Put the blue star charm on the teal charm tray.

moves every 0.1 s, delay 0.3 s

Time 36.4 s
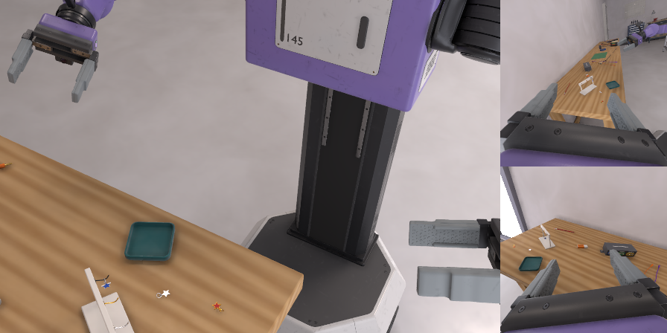C544 R416630433481529406405469510094e456622563 L544616338402514516520539590094e652602393

hold
L496502502500499499500
L488505504501498498500
L476510508503496496500
L463515513505493494497
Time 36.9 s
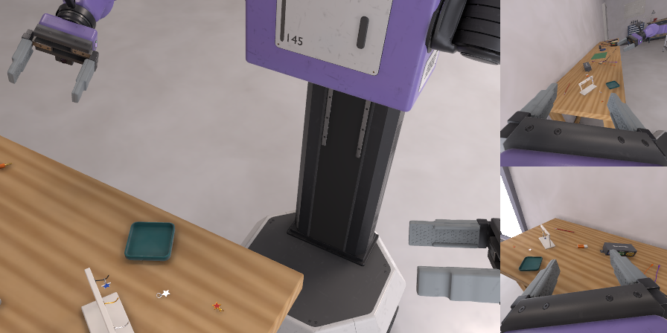C544 R416630433481529406405469510094e456622563 L544616338402514516520539590094e651602393

L453519517506489491500
L448521520508486489491
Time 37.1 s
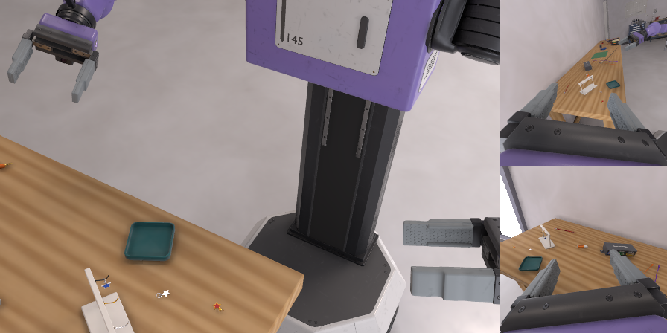C544 R416630433481529406405469510094e456622563 L542617338402515514519539590094e651601393

L447521521509485487500
L448520521509484487490
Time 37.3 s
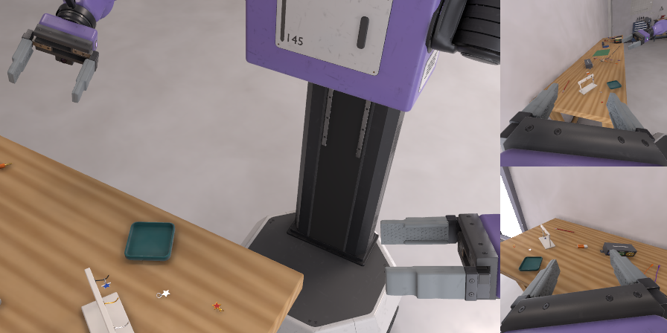C544 R416630433481529406405469510094e456622563 L535619341402519511517535592091e650600392

L450518520509484486500
L453518519509483486488
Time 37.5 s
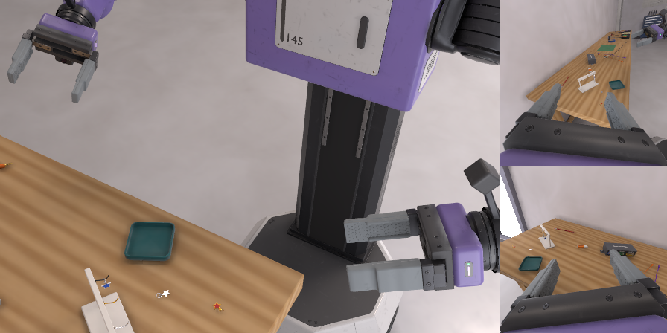C544 R416630433481529406405469510094e456622563 L526623344403525504511529595082e648598390

L456517517509483486500
L457518517509483486488
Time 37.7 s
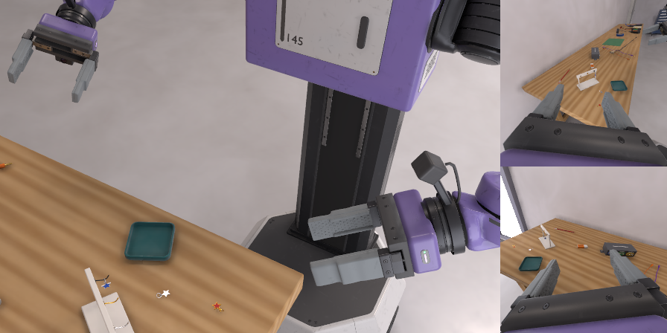C544 R416630433481529406405469510094e456622563 L517627348406533497505523597072e644594386

L458519517509483486500
L457520517509482486490
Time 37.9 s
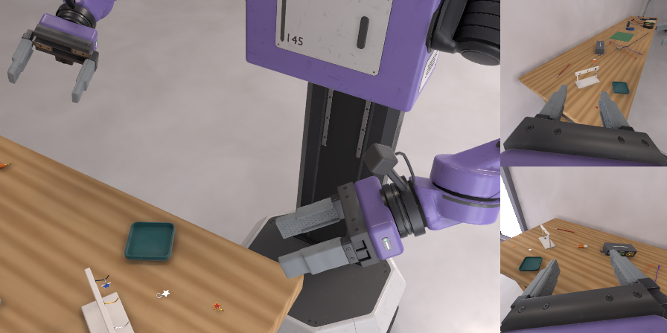C544 R416630433481529406405469510094e456622563 L508630351409541491498517598060e636583383

L456520517509482486500
L454521518509483486492
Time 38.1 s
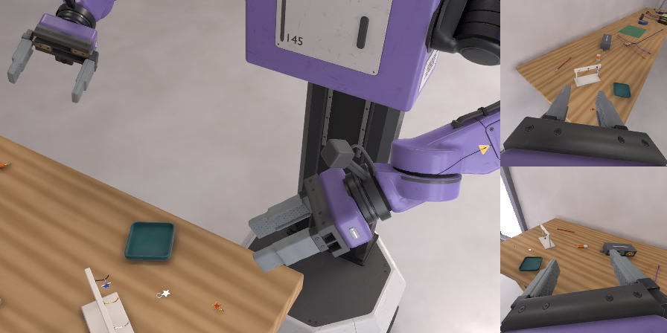C544 R416630433481529406405469510094e456622563 L501633354414549485489512599048e624570381

L452522519509483486500
L449524519509484486500
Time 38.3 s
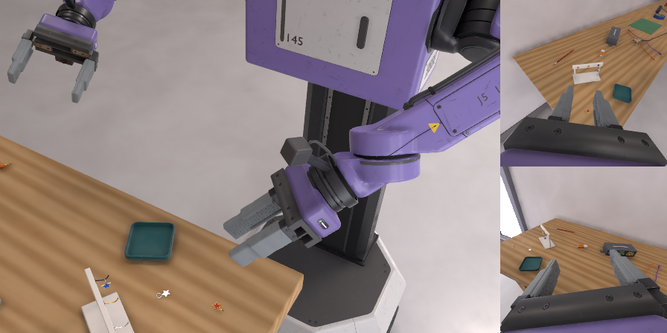C544 R416630433481529406405469510094e456622563 L494636357420557479480508598038e608559384

L458520516507487489500
L474513511
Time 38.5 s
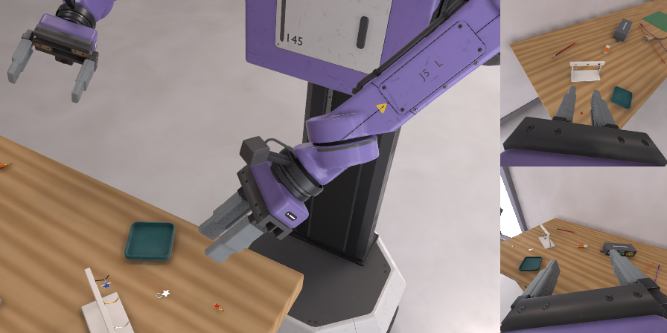C544 R416630433481529406405469510094e456622563 L486640360428565475471504596030e590551390

L490505505502497498500
hold
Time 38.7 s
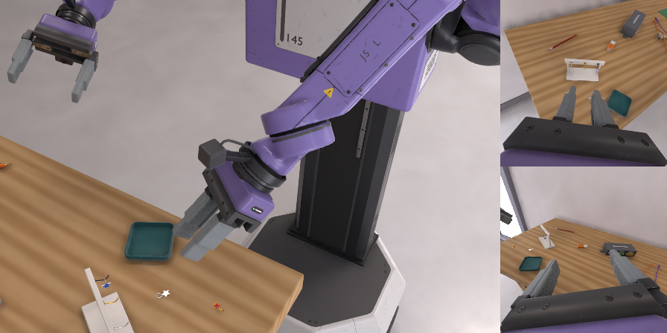C544 R416630433481529406405469510094e456622563 L477644363436572472462502593030e572547400

hold
hold
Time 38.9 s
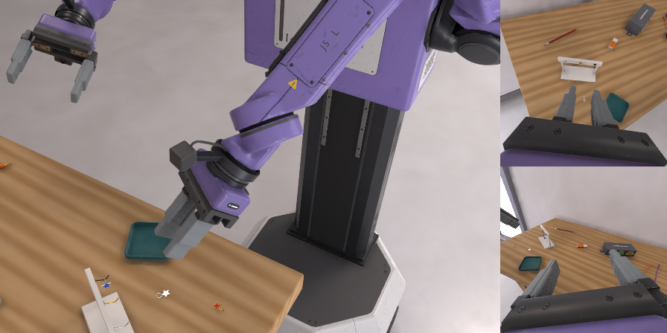C544 R415630434481529406405470510094e456622563 L472647365440575471458502591030e561548407

hold
hold
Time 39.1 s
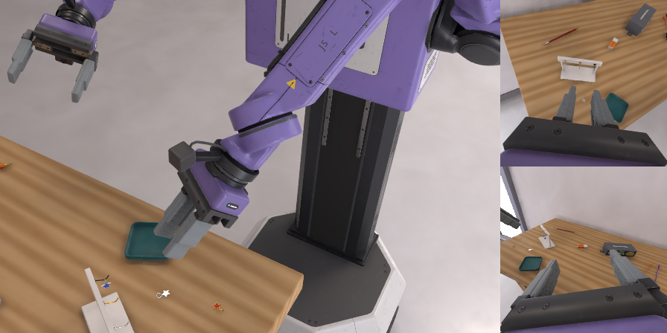C544 R416630433481529406405469510094e456622563 L473647365440575471458501591030e560548408

hold
hold
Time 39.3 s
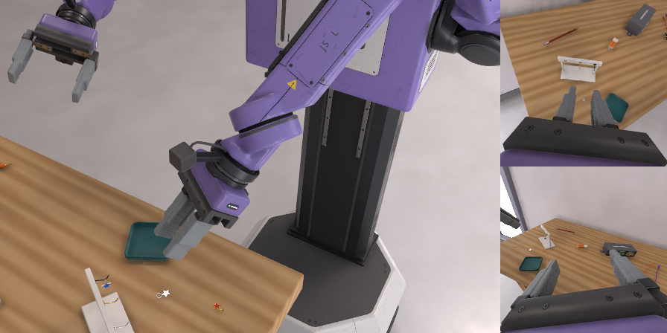C544 R416630433481529406405469510094e456622563 L473647365440575472458501591030e560548408

hold
L499500500500500500496
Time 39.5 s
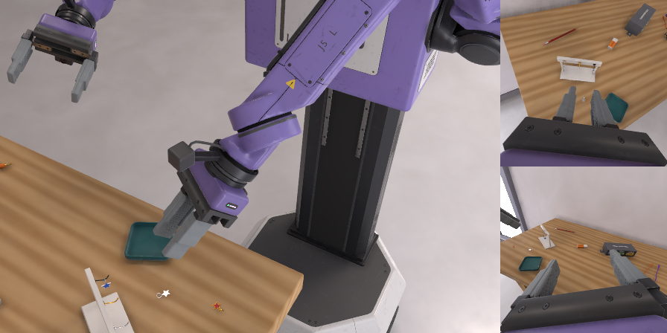C544 R415630433481529406405469510094e456622563 L472647365440575472458501591030e560548408

L491505503501498499500e509511474
L482511504502496497500e506522461
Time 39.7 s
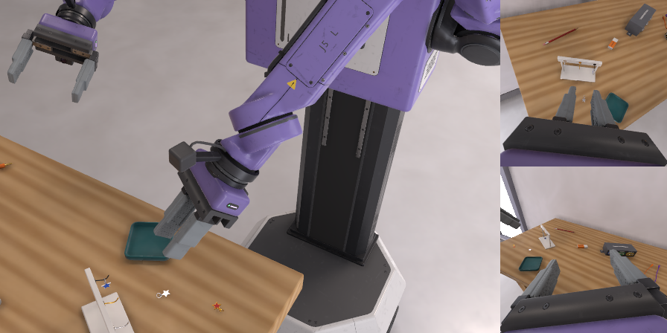C544 R416630433481529406405469510094e456622563 L473647365440575472458501591030e560548408

L474519506504494494500
L473530507505493490500
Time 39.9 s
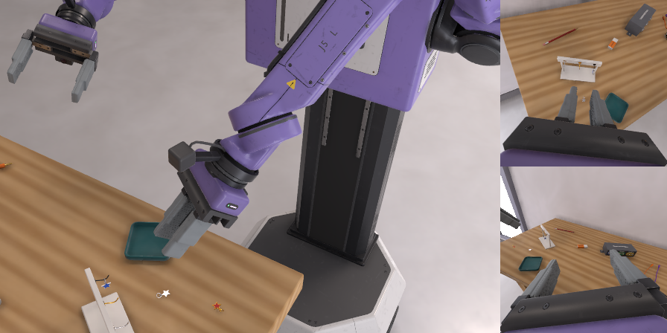C544 R416630433481529406405469510094e456622563 L472647365440574472458501591026e560548408

L474537509
L478530508
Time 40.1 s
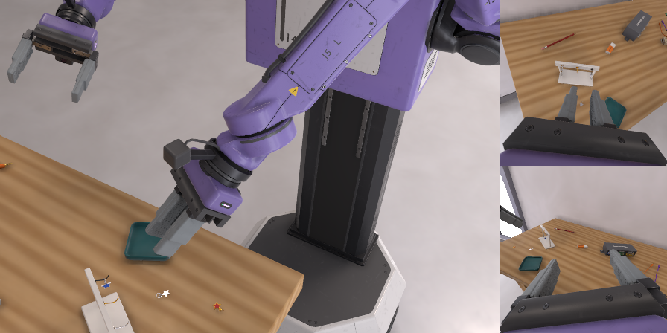C544 R416630434481529406405469510094e456622563 L469646365437572470457500590026e561549406

L486515502502500498500
R501499501
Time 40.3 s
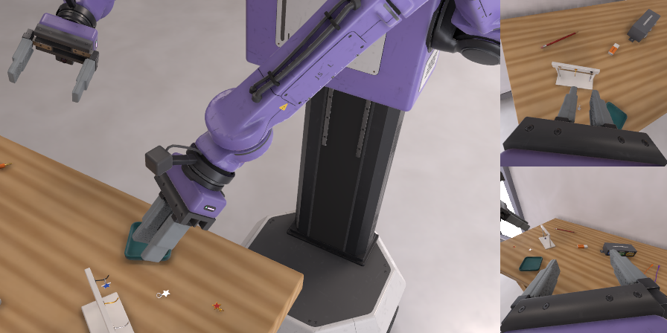C544 R416630433481529406405469510094e456622563 L465648365441574468453501588026e560554400

hold
L500500499
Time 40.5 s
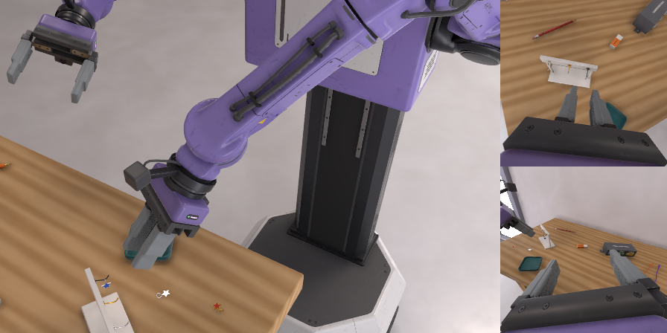C544 R415630433481529406405469510094e456622563 L460656366446579470452500588026e556560396

hold
hold
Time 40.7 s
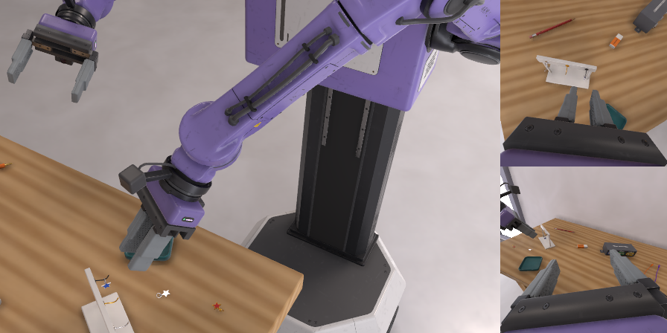C544 R416630433481529406405469510094e456622563 L459657366446579471452500588026e554562395

hold
L498503499
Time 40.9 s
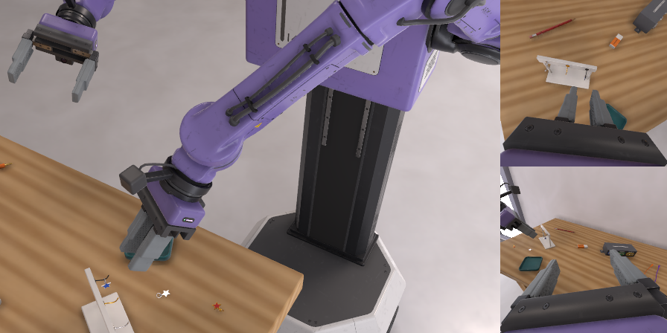C544 R416630433481529406405469510094e456622563 L459657366446579471452500588026e554562395

L495506498
L491512495
L488515493
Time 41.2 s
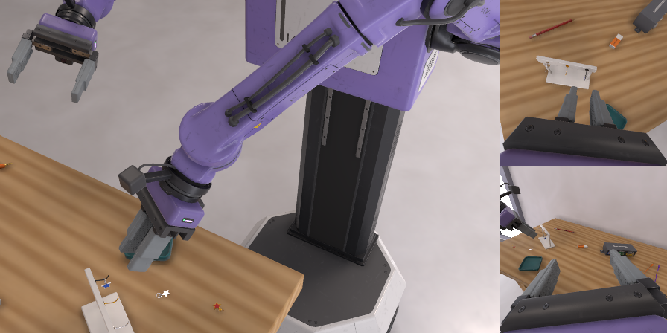C544 R416630433481529406405469510094e456622563 L459657366446579471452500588026e554562395

L487518492
L487518493
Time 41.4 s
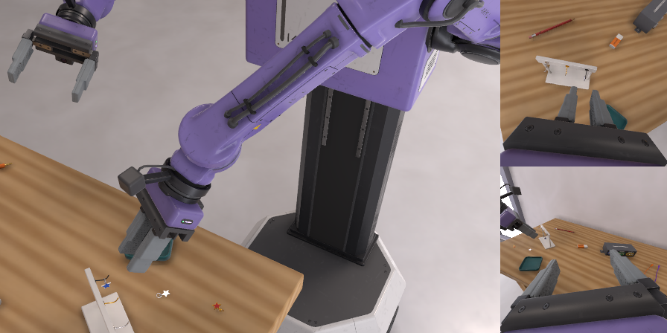C544 R416630434481529406405469510094e456622563 L458658366446579471452500588026e554563395

L488517494
L490514495
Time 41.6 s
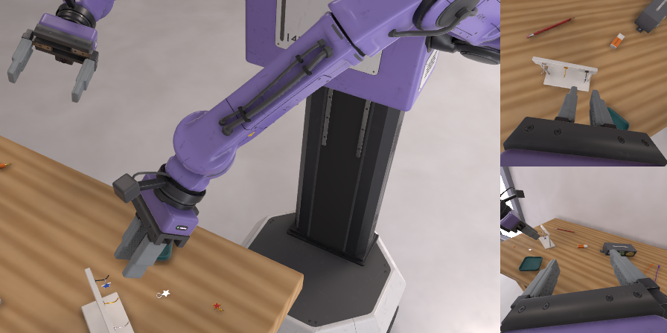C544 R416630434481529406405469510094e456622563 L456660365446579471452500588026e552566394

L493510496
L496506497
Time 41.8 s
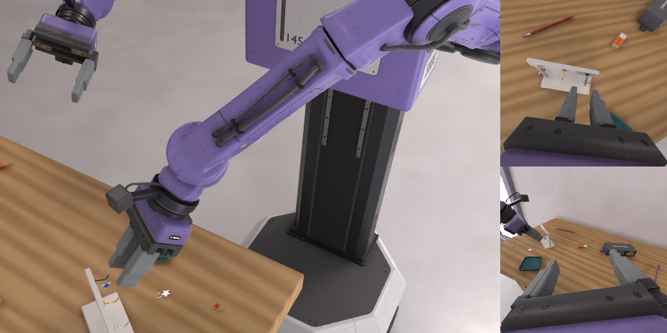C544 R416630433481529406405469510094e456622563 L454663364446579471452500588026e550570393

hold
hold
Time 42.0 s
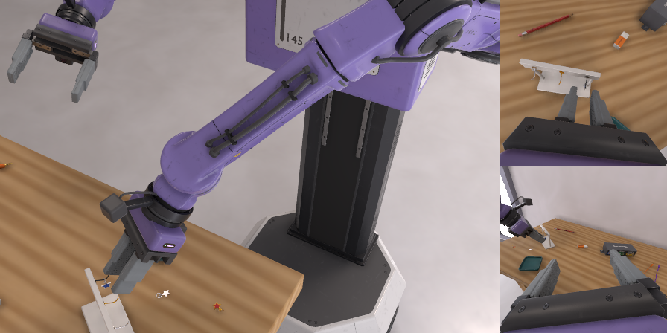C544 R416630433481529406405469510094e456622563 L452666363446579471452500588026e548573392

hold
L500500500499500500474
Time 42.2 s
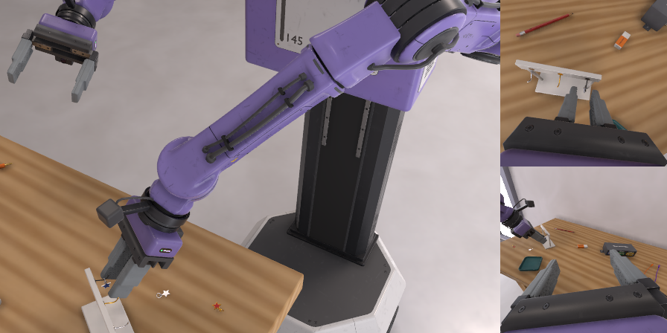C544 R416630433481529406405469510094e456622563 L451667362446579471452500588026e548575392

hold
hold
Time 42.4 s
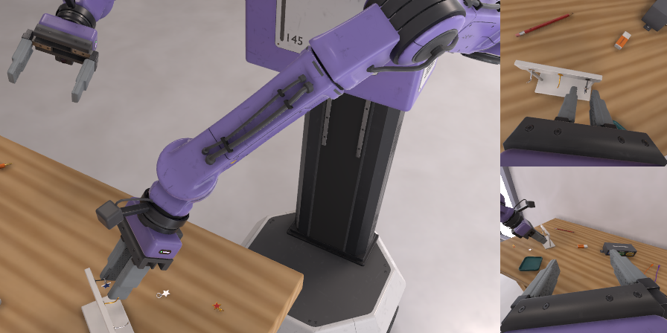C544 R416630433481529406405469510094e456622563 L451668362446579471452500588026e548575392

hold
hold
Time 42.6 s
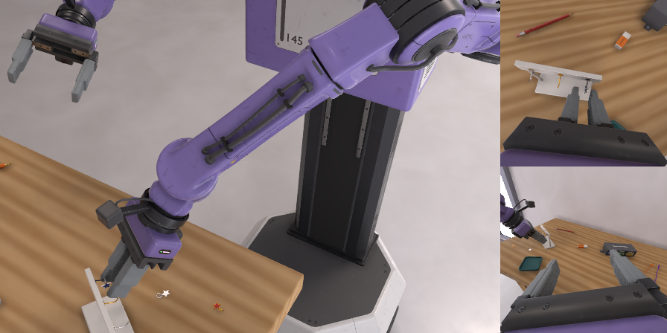C544 R416630433481529406405469510094e456622563 L451668362446579470452500588005e547575392

L501499501
L502498501
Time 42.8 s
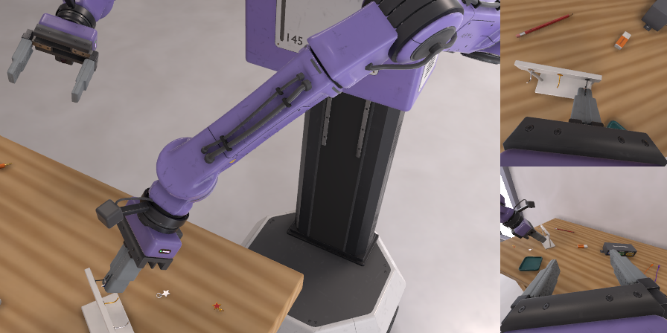C544 R416630433481529406405469510094e456622563 L451668362446579470452501588001e547575393

L503497501
L503497501
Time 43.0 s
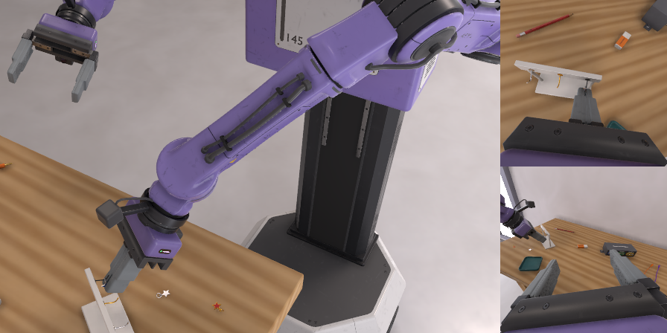C544 R416630433481529406405469510094e456622563 L451668362446579470452501588001e547575393

L504497502
L504496502
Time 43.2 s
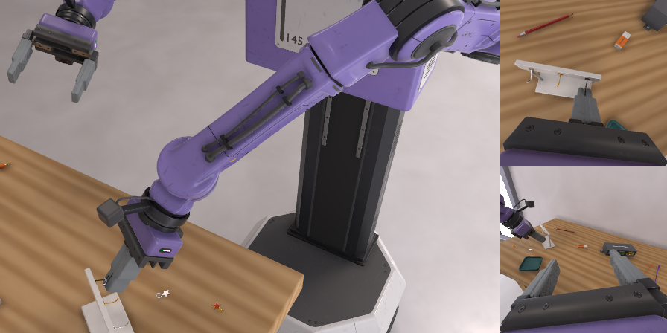C544 R416630433481529406405469510094e456622563 L451667362446579470452501588001e547575393

L504496503
L505495503
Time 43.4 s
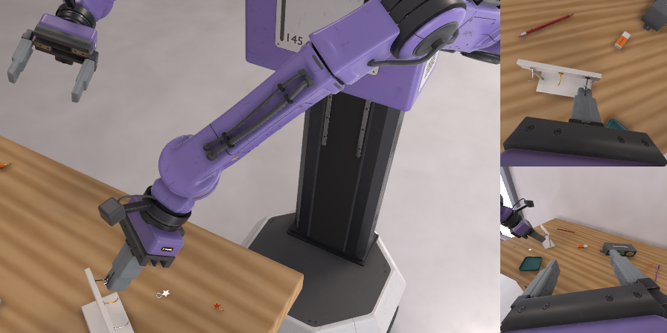C544 R416630433481529406405469510094e456622563 L452667362446579470452501588001e548574393

L505493503
L507491503
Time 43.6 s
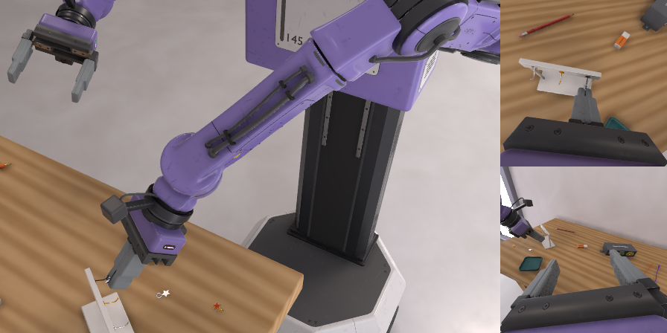C544 R416630433481529406405469510094e456622563 L452666363446579470452501588001e548573393

L508488505
L509486505
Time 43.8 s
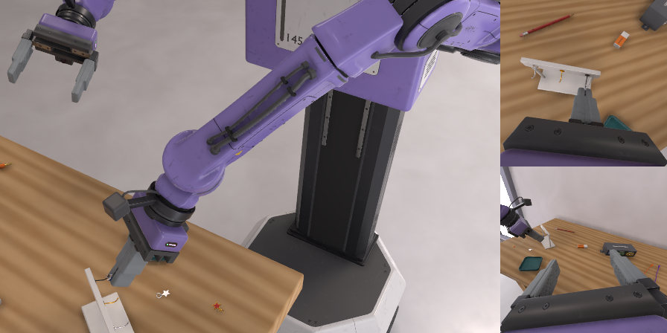C544 R416630433481529406405469510094e456622563 L453665363446579470452501588001e548572394

L508488505e507487504
L506491503e506490503
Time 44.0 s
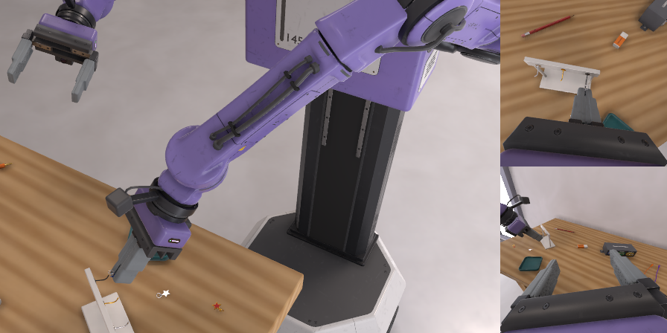C544 R416630433481529406405469510094e456622563 L455664364446579470452501588001e549570394

L503495502e503495502
Le502498501
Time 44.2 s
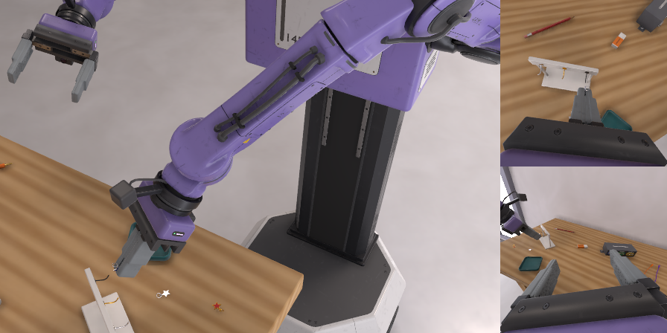C544 R416630433481529406405469510094e456622563 L456661365446579470452501588001e551567394

hold
hold
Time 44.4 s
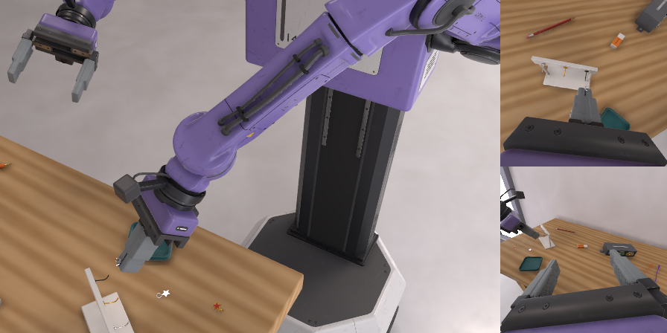C544 R416630433481529406405469510094e456622563 L457660365446579470452501588001e552565395

hold
L502500506
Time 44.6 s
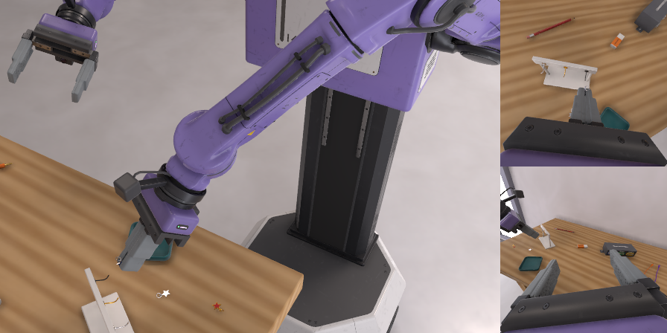C544 R416630433481529406405469510094e456622563 L457659366446579470452501588001e552565395

L503500514501500500500
L504500526503500499500
L505500533506499497500
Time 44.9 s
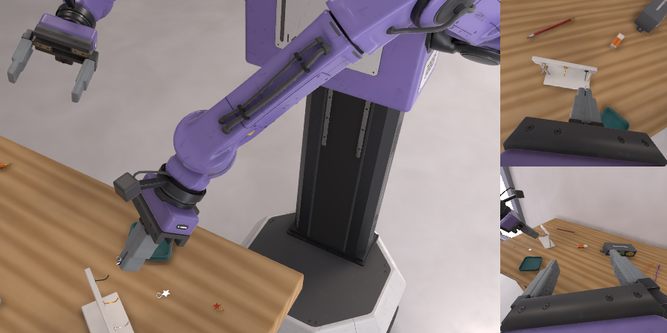C544 R416630433481529406405469510094e456622563 L457659366446579470452501588001e552565395

L505502535510497494500
L505504531514496492500
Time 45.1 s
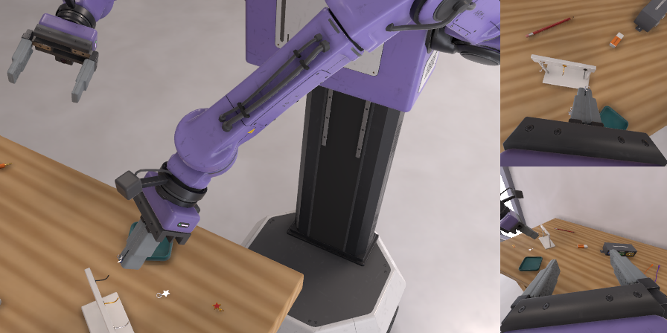C544 R416630433481529406405469510094e456622563 L458659367446579470452500588001e552564397

L505506527517495490500
L504508524518495489500
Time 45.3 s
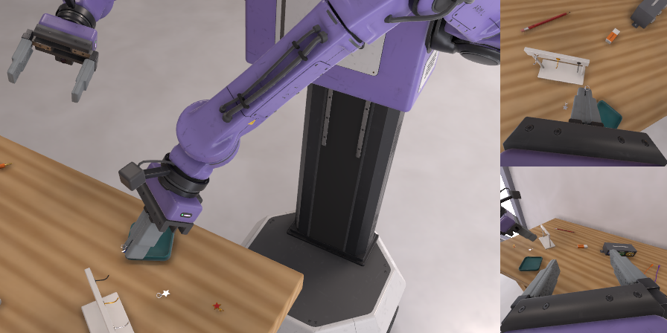C544 R416630433481529406405469510094e456622563 L458659373447580472452498588001e552562398

L504510522518496489500
L503512521518496489500
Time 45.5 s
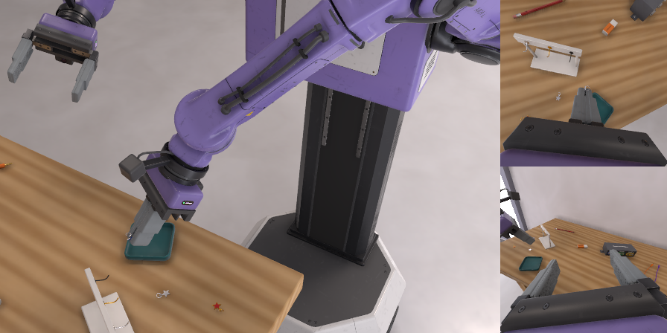C544 R416630434481529406405469510094e456622563 L459660379451584477449494586001e553563396

L503515519518496490500
L502518517518495490500
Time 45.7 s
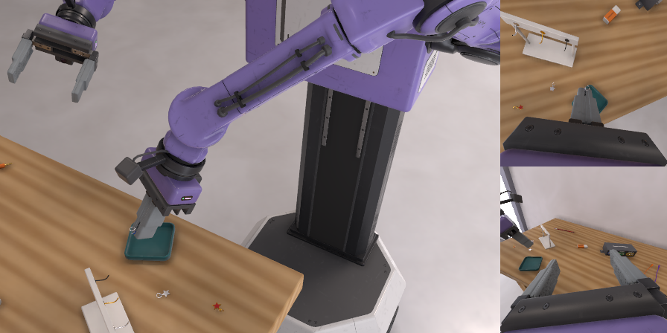C544 R416630433481529406405469510094e456622563 L460661383458589485446489583001e554567392

L502521513516495491500e490526494
L502521510513496492500
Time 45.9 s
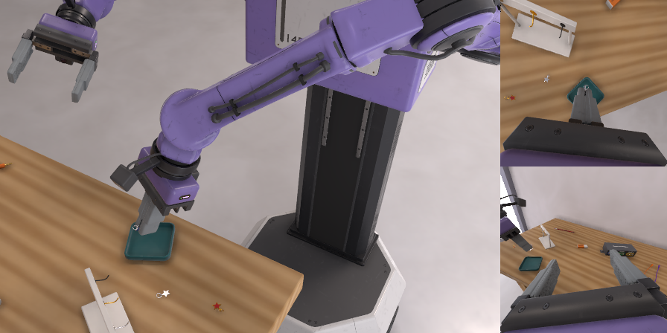C544 R416630433481529406405469510094e456622563 L461663386464593493443484581001e554571389

L501520507509498495500
L501518504505499497500
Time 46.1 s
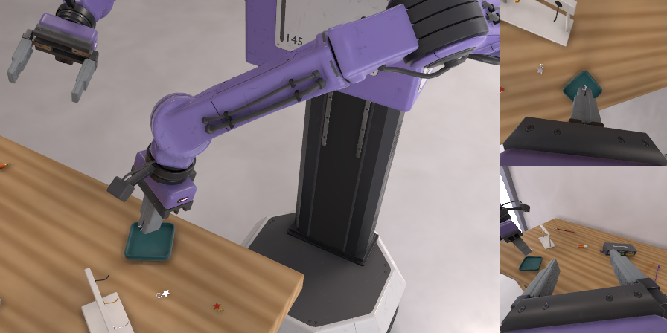C544 R416630434481529406405469510094e456622563 L461666389470595502440479577001e553576387

L501515502
L501512501
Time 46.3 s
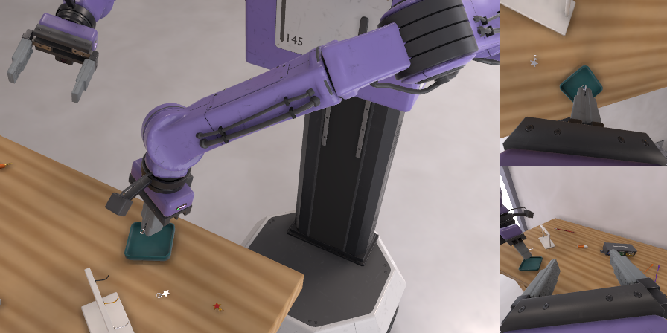C544 R416630433481529406405469510094e456622563 L461670391475596510436476573001e551580387

L500508500
L500504500
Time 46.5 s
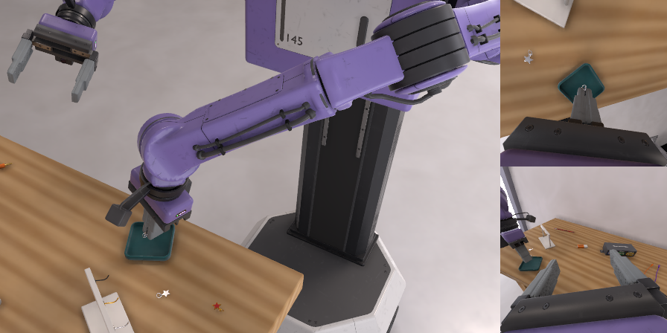C544 R416630433481529406405469510094e456622563 L461673392477596514435474572001e550583386

hold
hold
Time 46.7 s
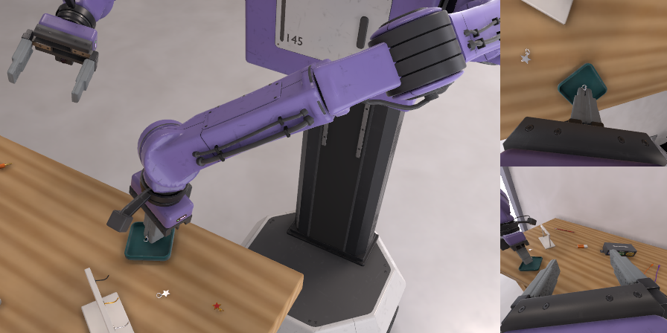C544 R416630433481529406405469510094e456622563 L462675393477596514435474571001e549585386

hold
L500500500501500500514
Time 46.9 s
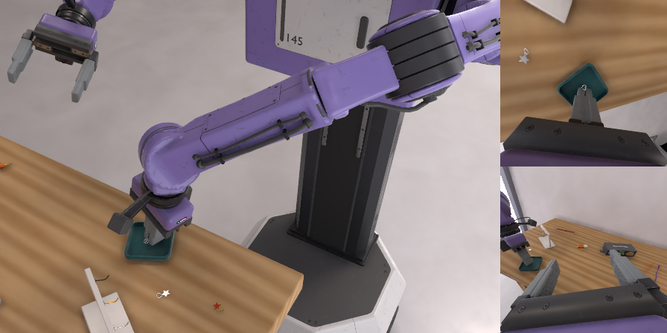C544 R416630433481529406405469510094e456622563 L461676393477596514435474572001e549585386

hold
hold
hold
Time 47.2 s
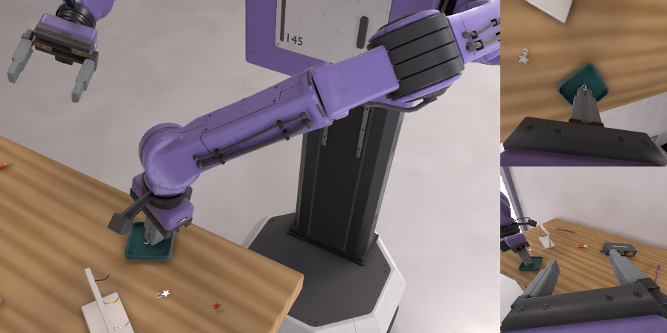C544 R416630433481529406405469510094e456622563 L461677393477596514435474572001e549585386

hold
hold
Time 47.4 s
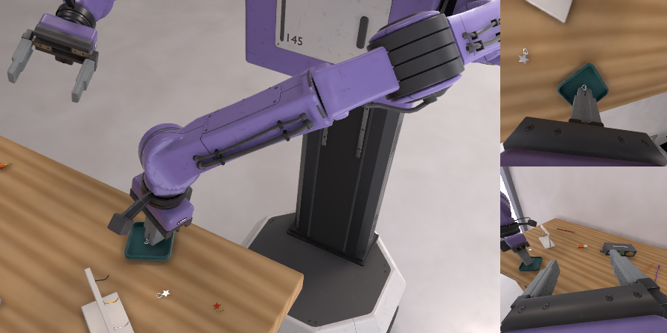C544 R416630433481529406405469510094e456622563 L461677393477596515435474571001e549586386

hold
hold
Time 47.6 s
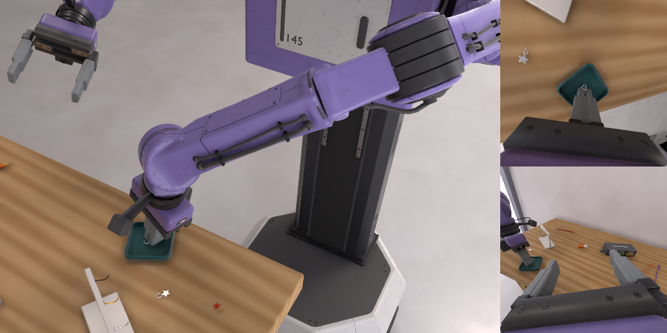C544 R416630433481529406405469510094e456622563 L461677393477596515435473571001e549586386

L500498500
L500492500
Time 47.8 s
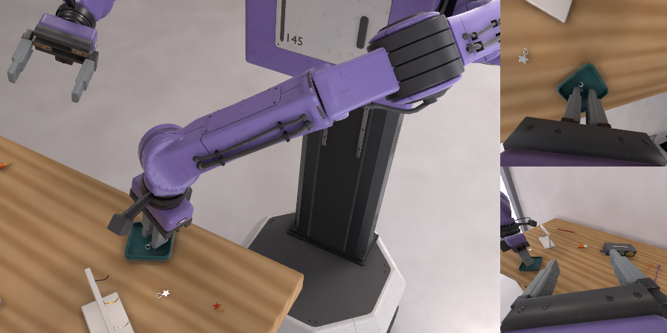C544 R416630433481529406405469510094e456622563 L461677393477596515435473571015e549586386

L501483500499500500500
L502474499495501502500
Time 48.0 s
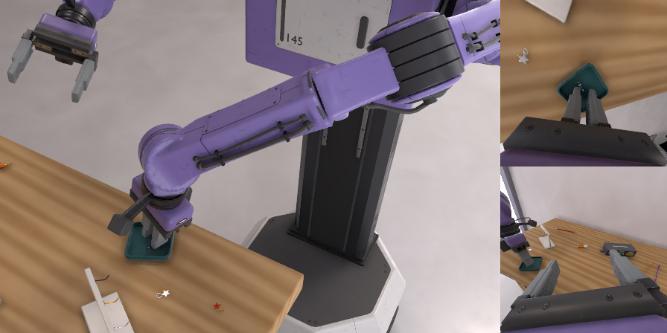C544 R416630433481529406405469510094e456622563 L461677393477596515435473571015e549586386

L503467499490503504500
L504465499485505506500
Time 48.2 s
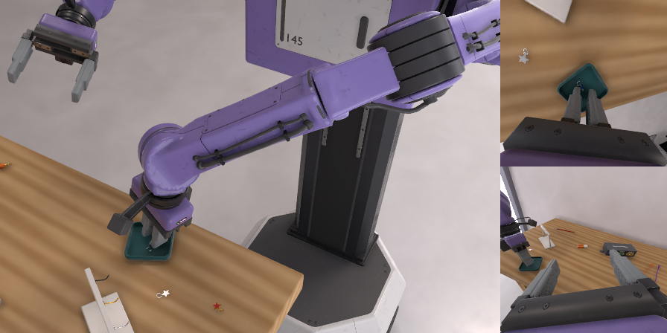C544 R416630433481529406405469510094e456622563 L461676393477596515435473571015e549585386

L506466499482507507516e511455518
L509468500481507507500e512454522
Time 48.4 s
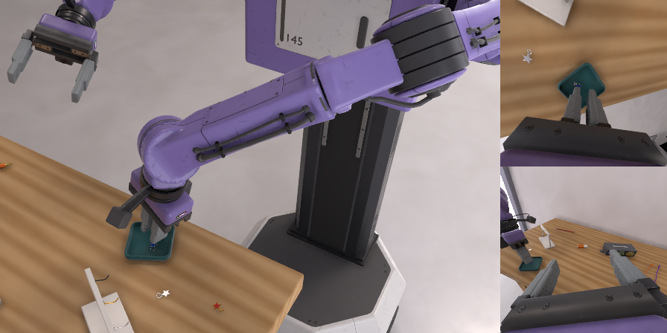C544 R416630433481529406405469510094e456622563 L462672392477596513435474572015e550582386

L512471500481507507539
L514473502482506507500
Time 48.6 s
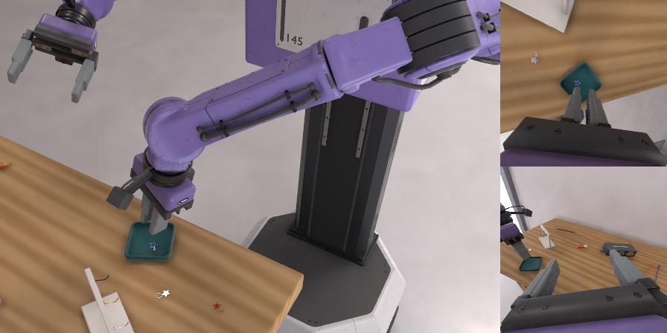C544 R416630433481529406405469510094e456622563 L462666392473596506438478576015e552576387

L516477503484506506540
L515481504488505505540
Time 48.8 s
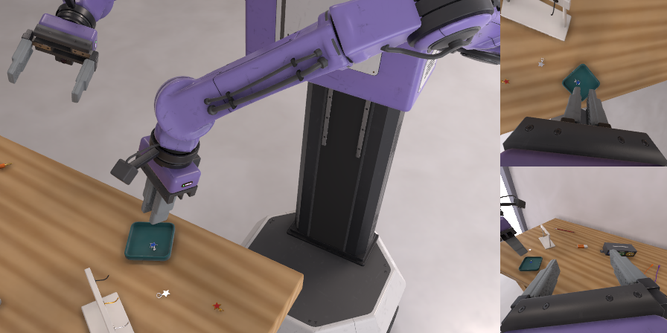C544 R416630433481529406405469510094e456622563 L463660392469595496442484580015e554568391

L513486504491503503500
L509492502
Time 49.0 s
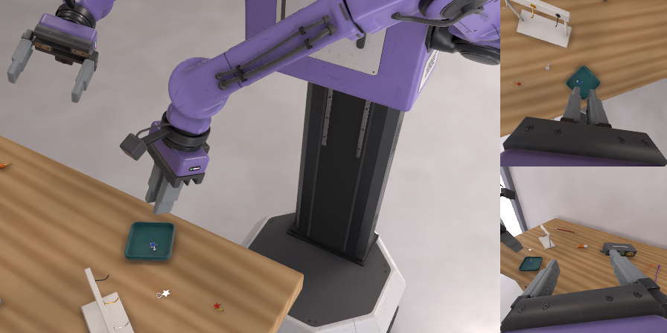C544 R416630433481529406405469510094e456622563 L466655392465593487446491584030e557560395

hold
hold
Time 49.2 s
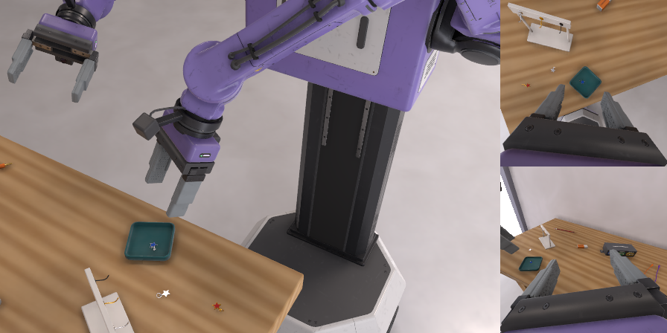C544 R416630433481529406405469510094e456622563 L468652393461590480449497586070e559555400

hold
hold
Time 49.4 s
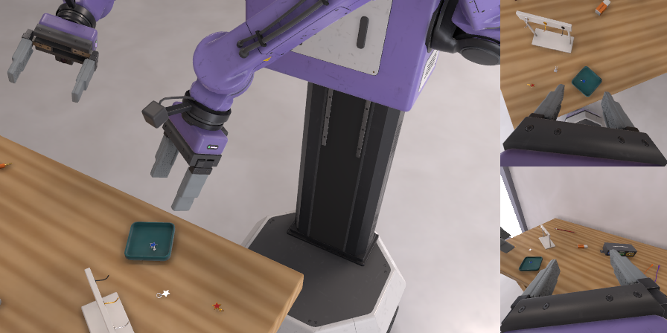C544 R416630433481529406405469510094e456622563 L470650394459588477450499587070e560552403

hold
hold
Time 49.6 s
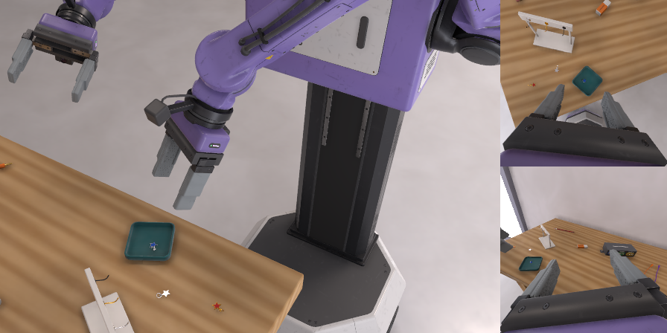C544 R416630433481529406405469510094e456622563 L471650393459588477450500587070e561551403

hold
hold
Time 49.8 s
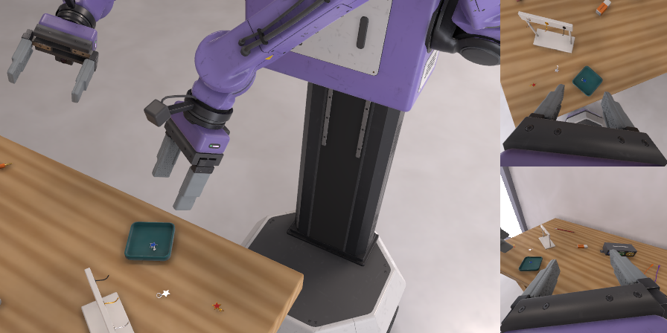C544 R416630433481529406405469510094e456622563 L471650393459588477450500587070e561551403

hold
hold
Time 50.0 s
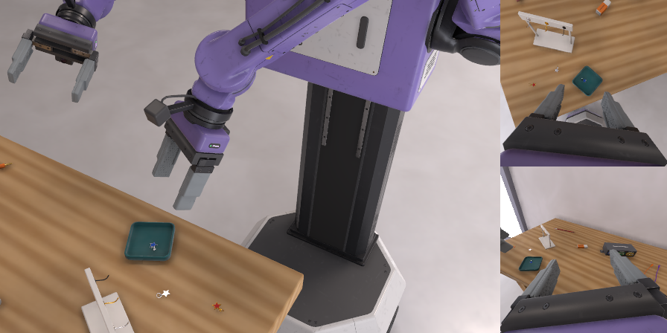C544 R416630433481529406405469510094e456622563 L471650393460589477450500587070e561551403

hold
hold
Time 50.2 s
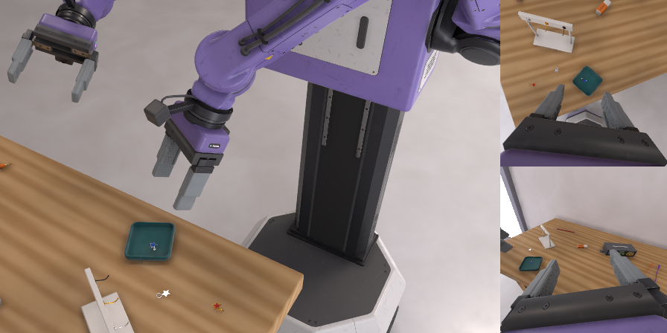C544 R416630433481529406405469510094e456622563 L471650393460589477450500587070e561551403

hold
hold
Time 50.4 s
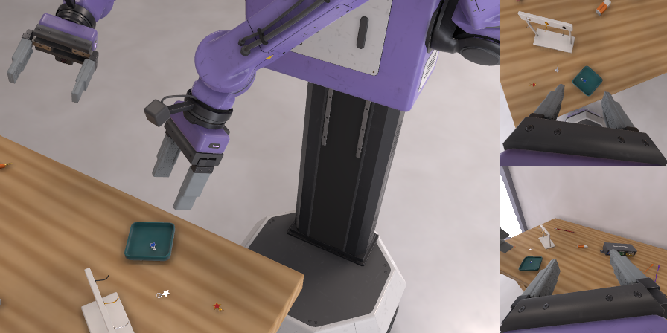C544 R416630433481529406405469510094e456622563 L471650393460589477450500587070e561551403

done
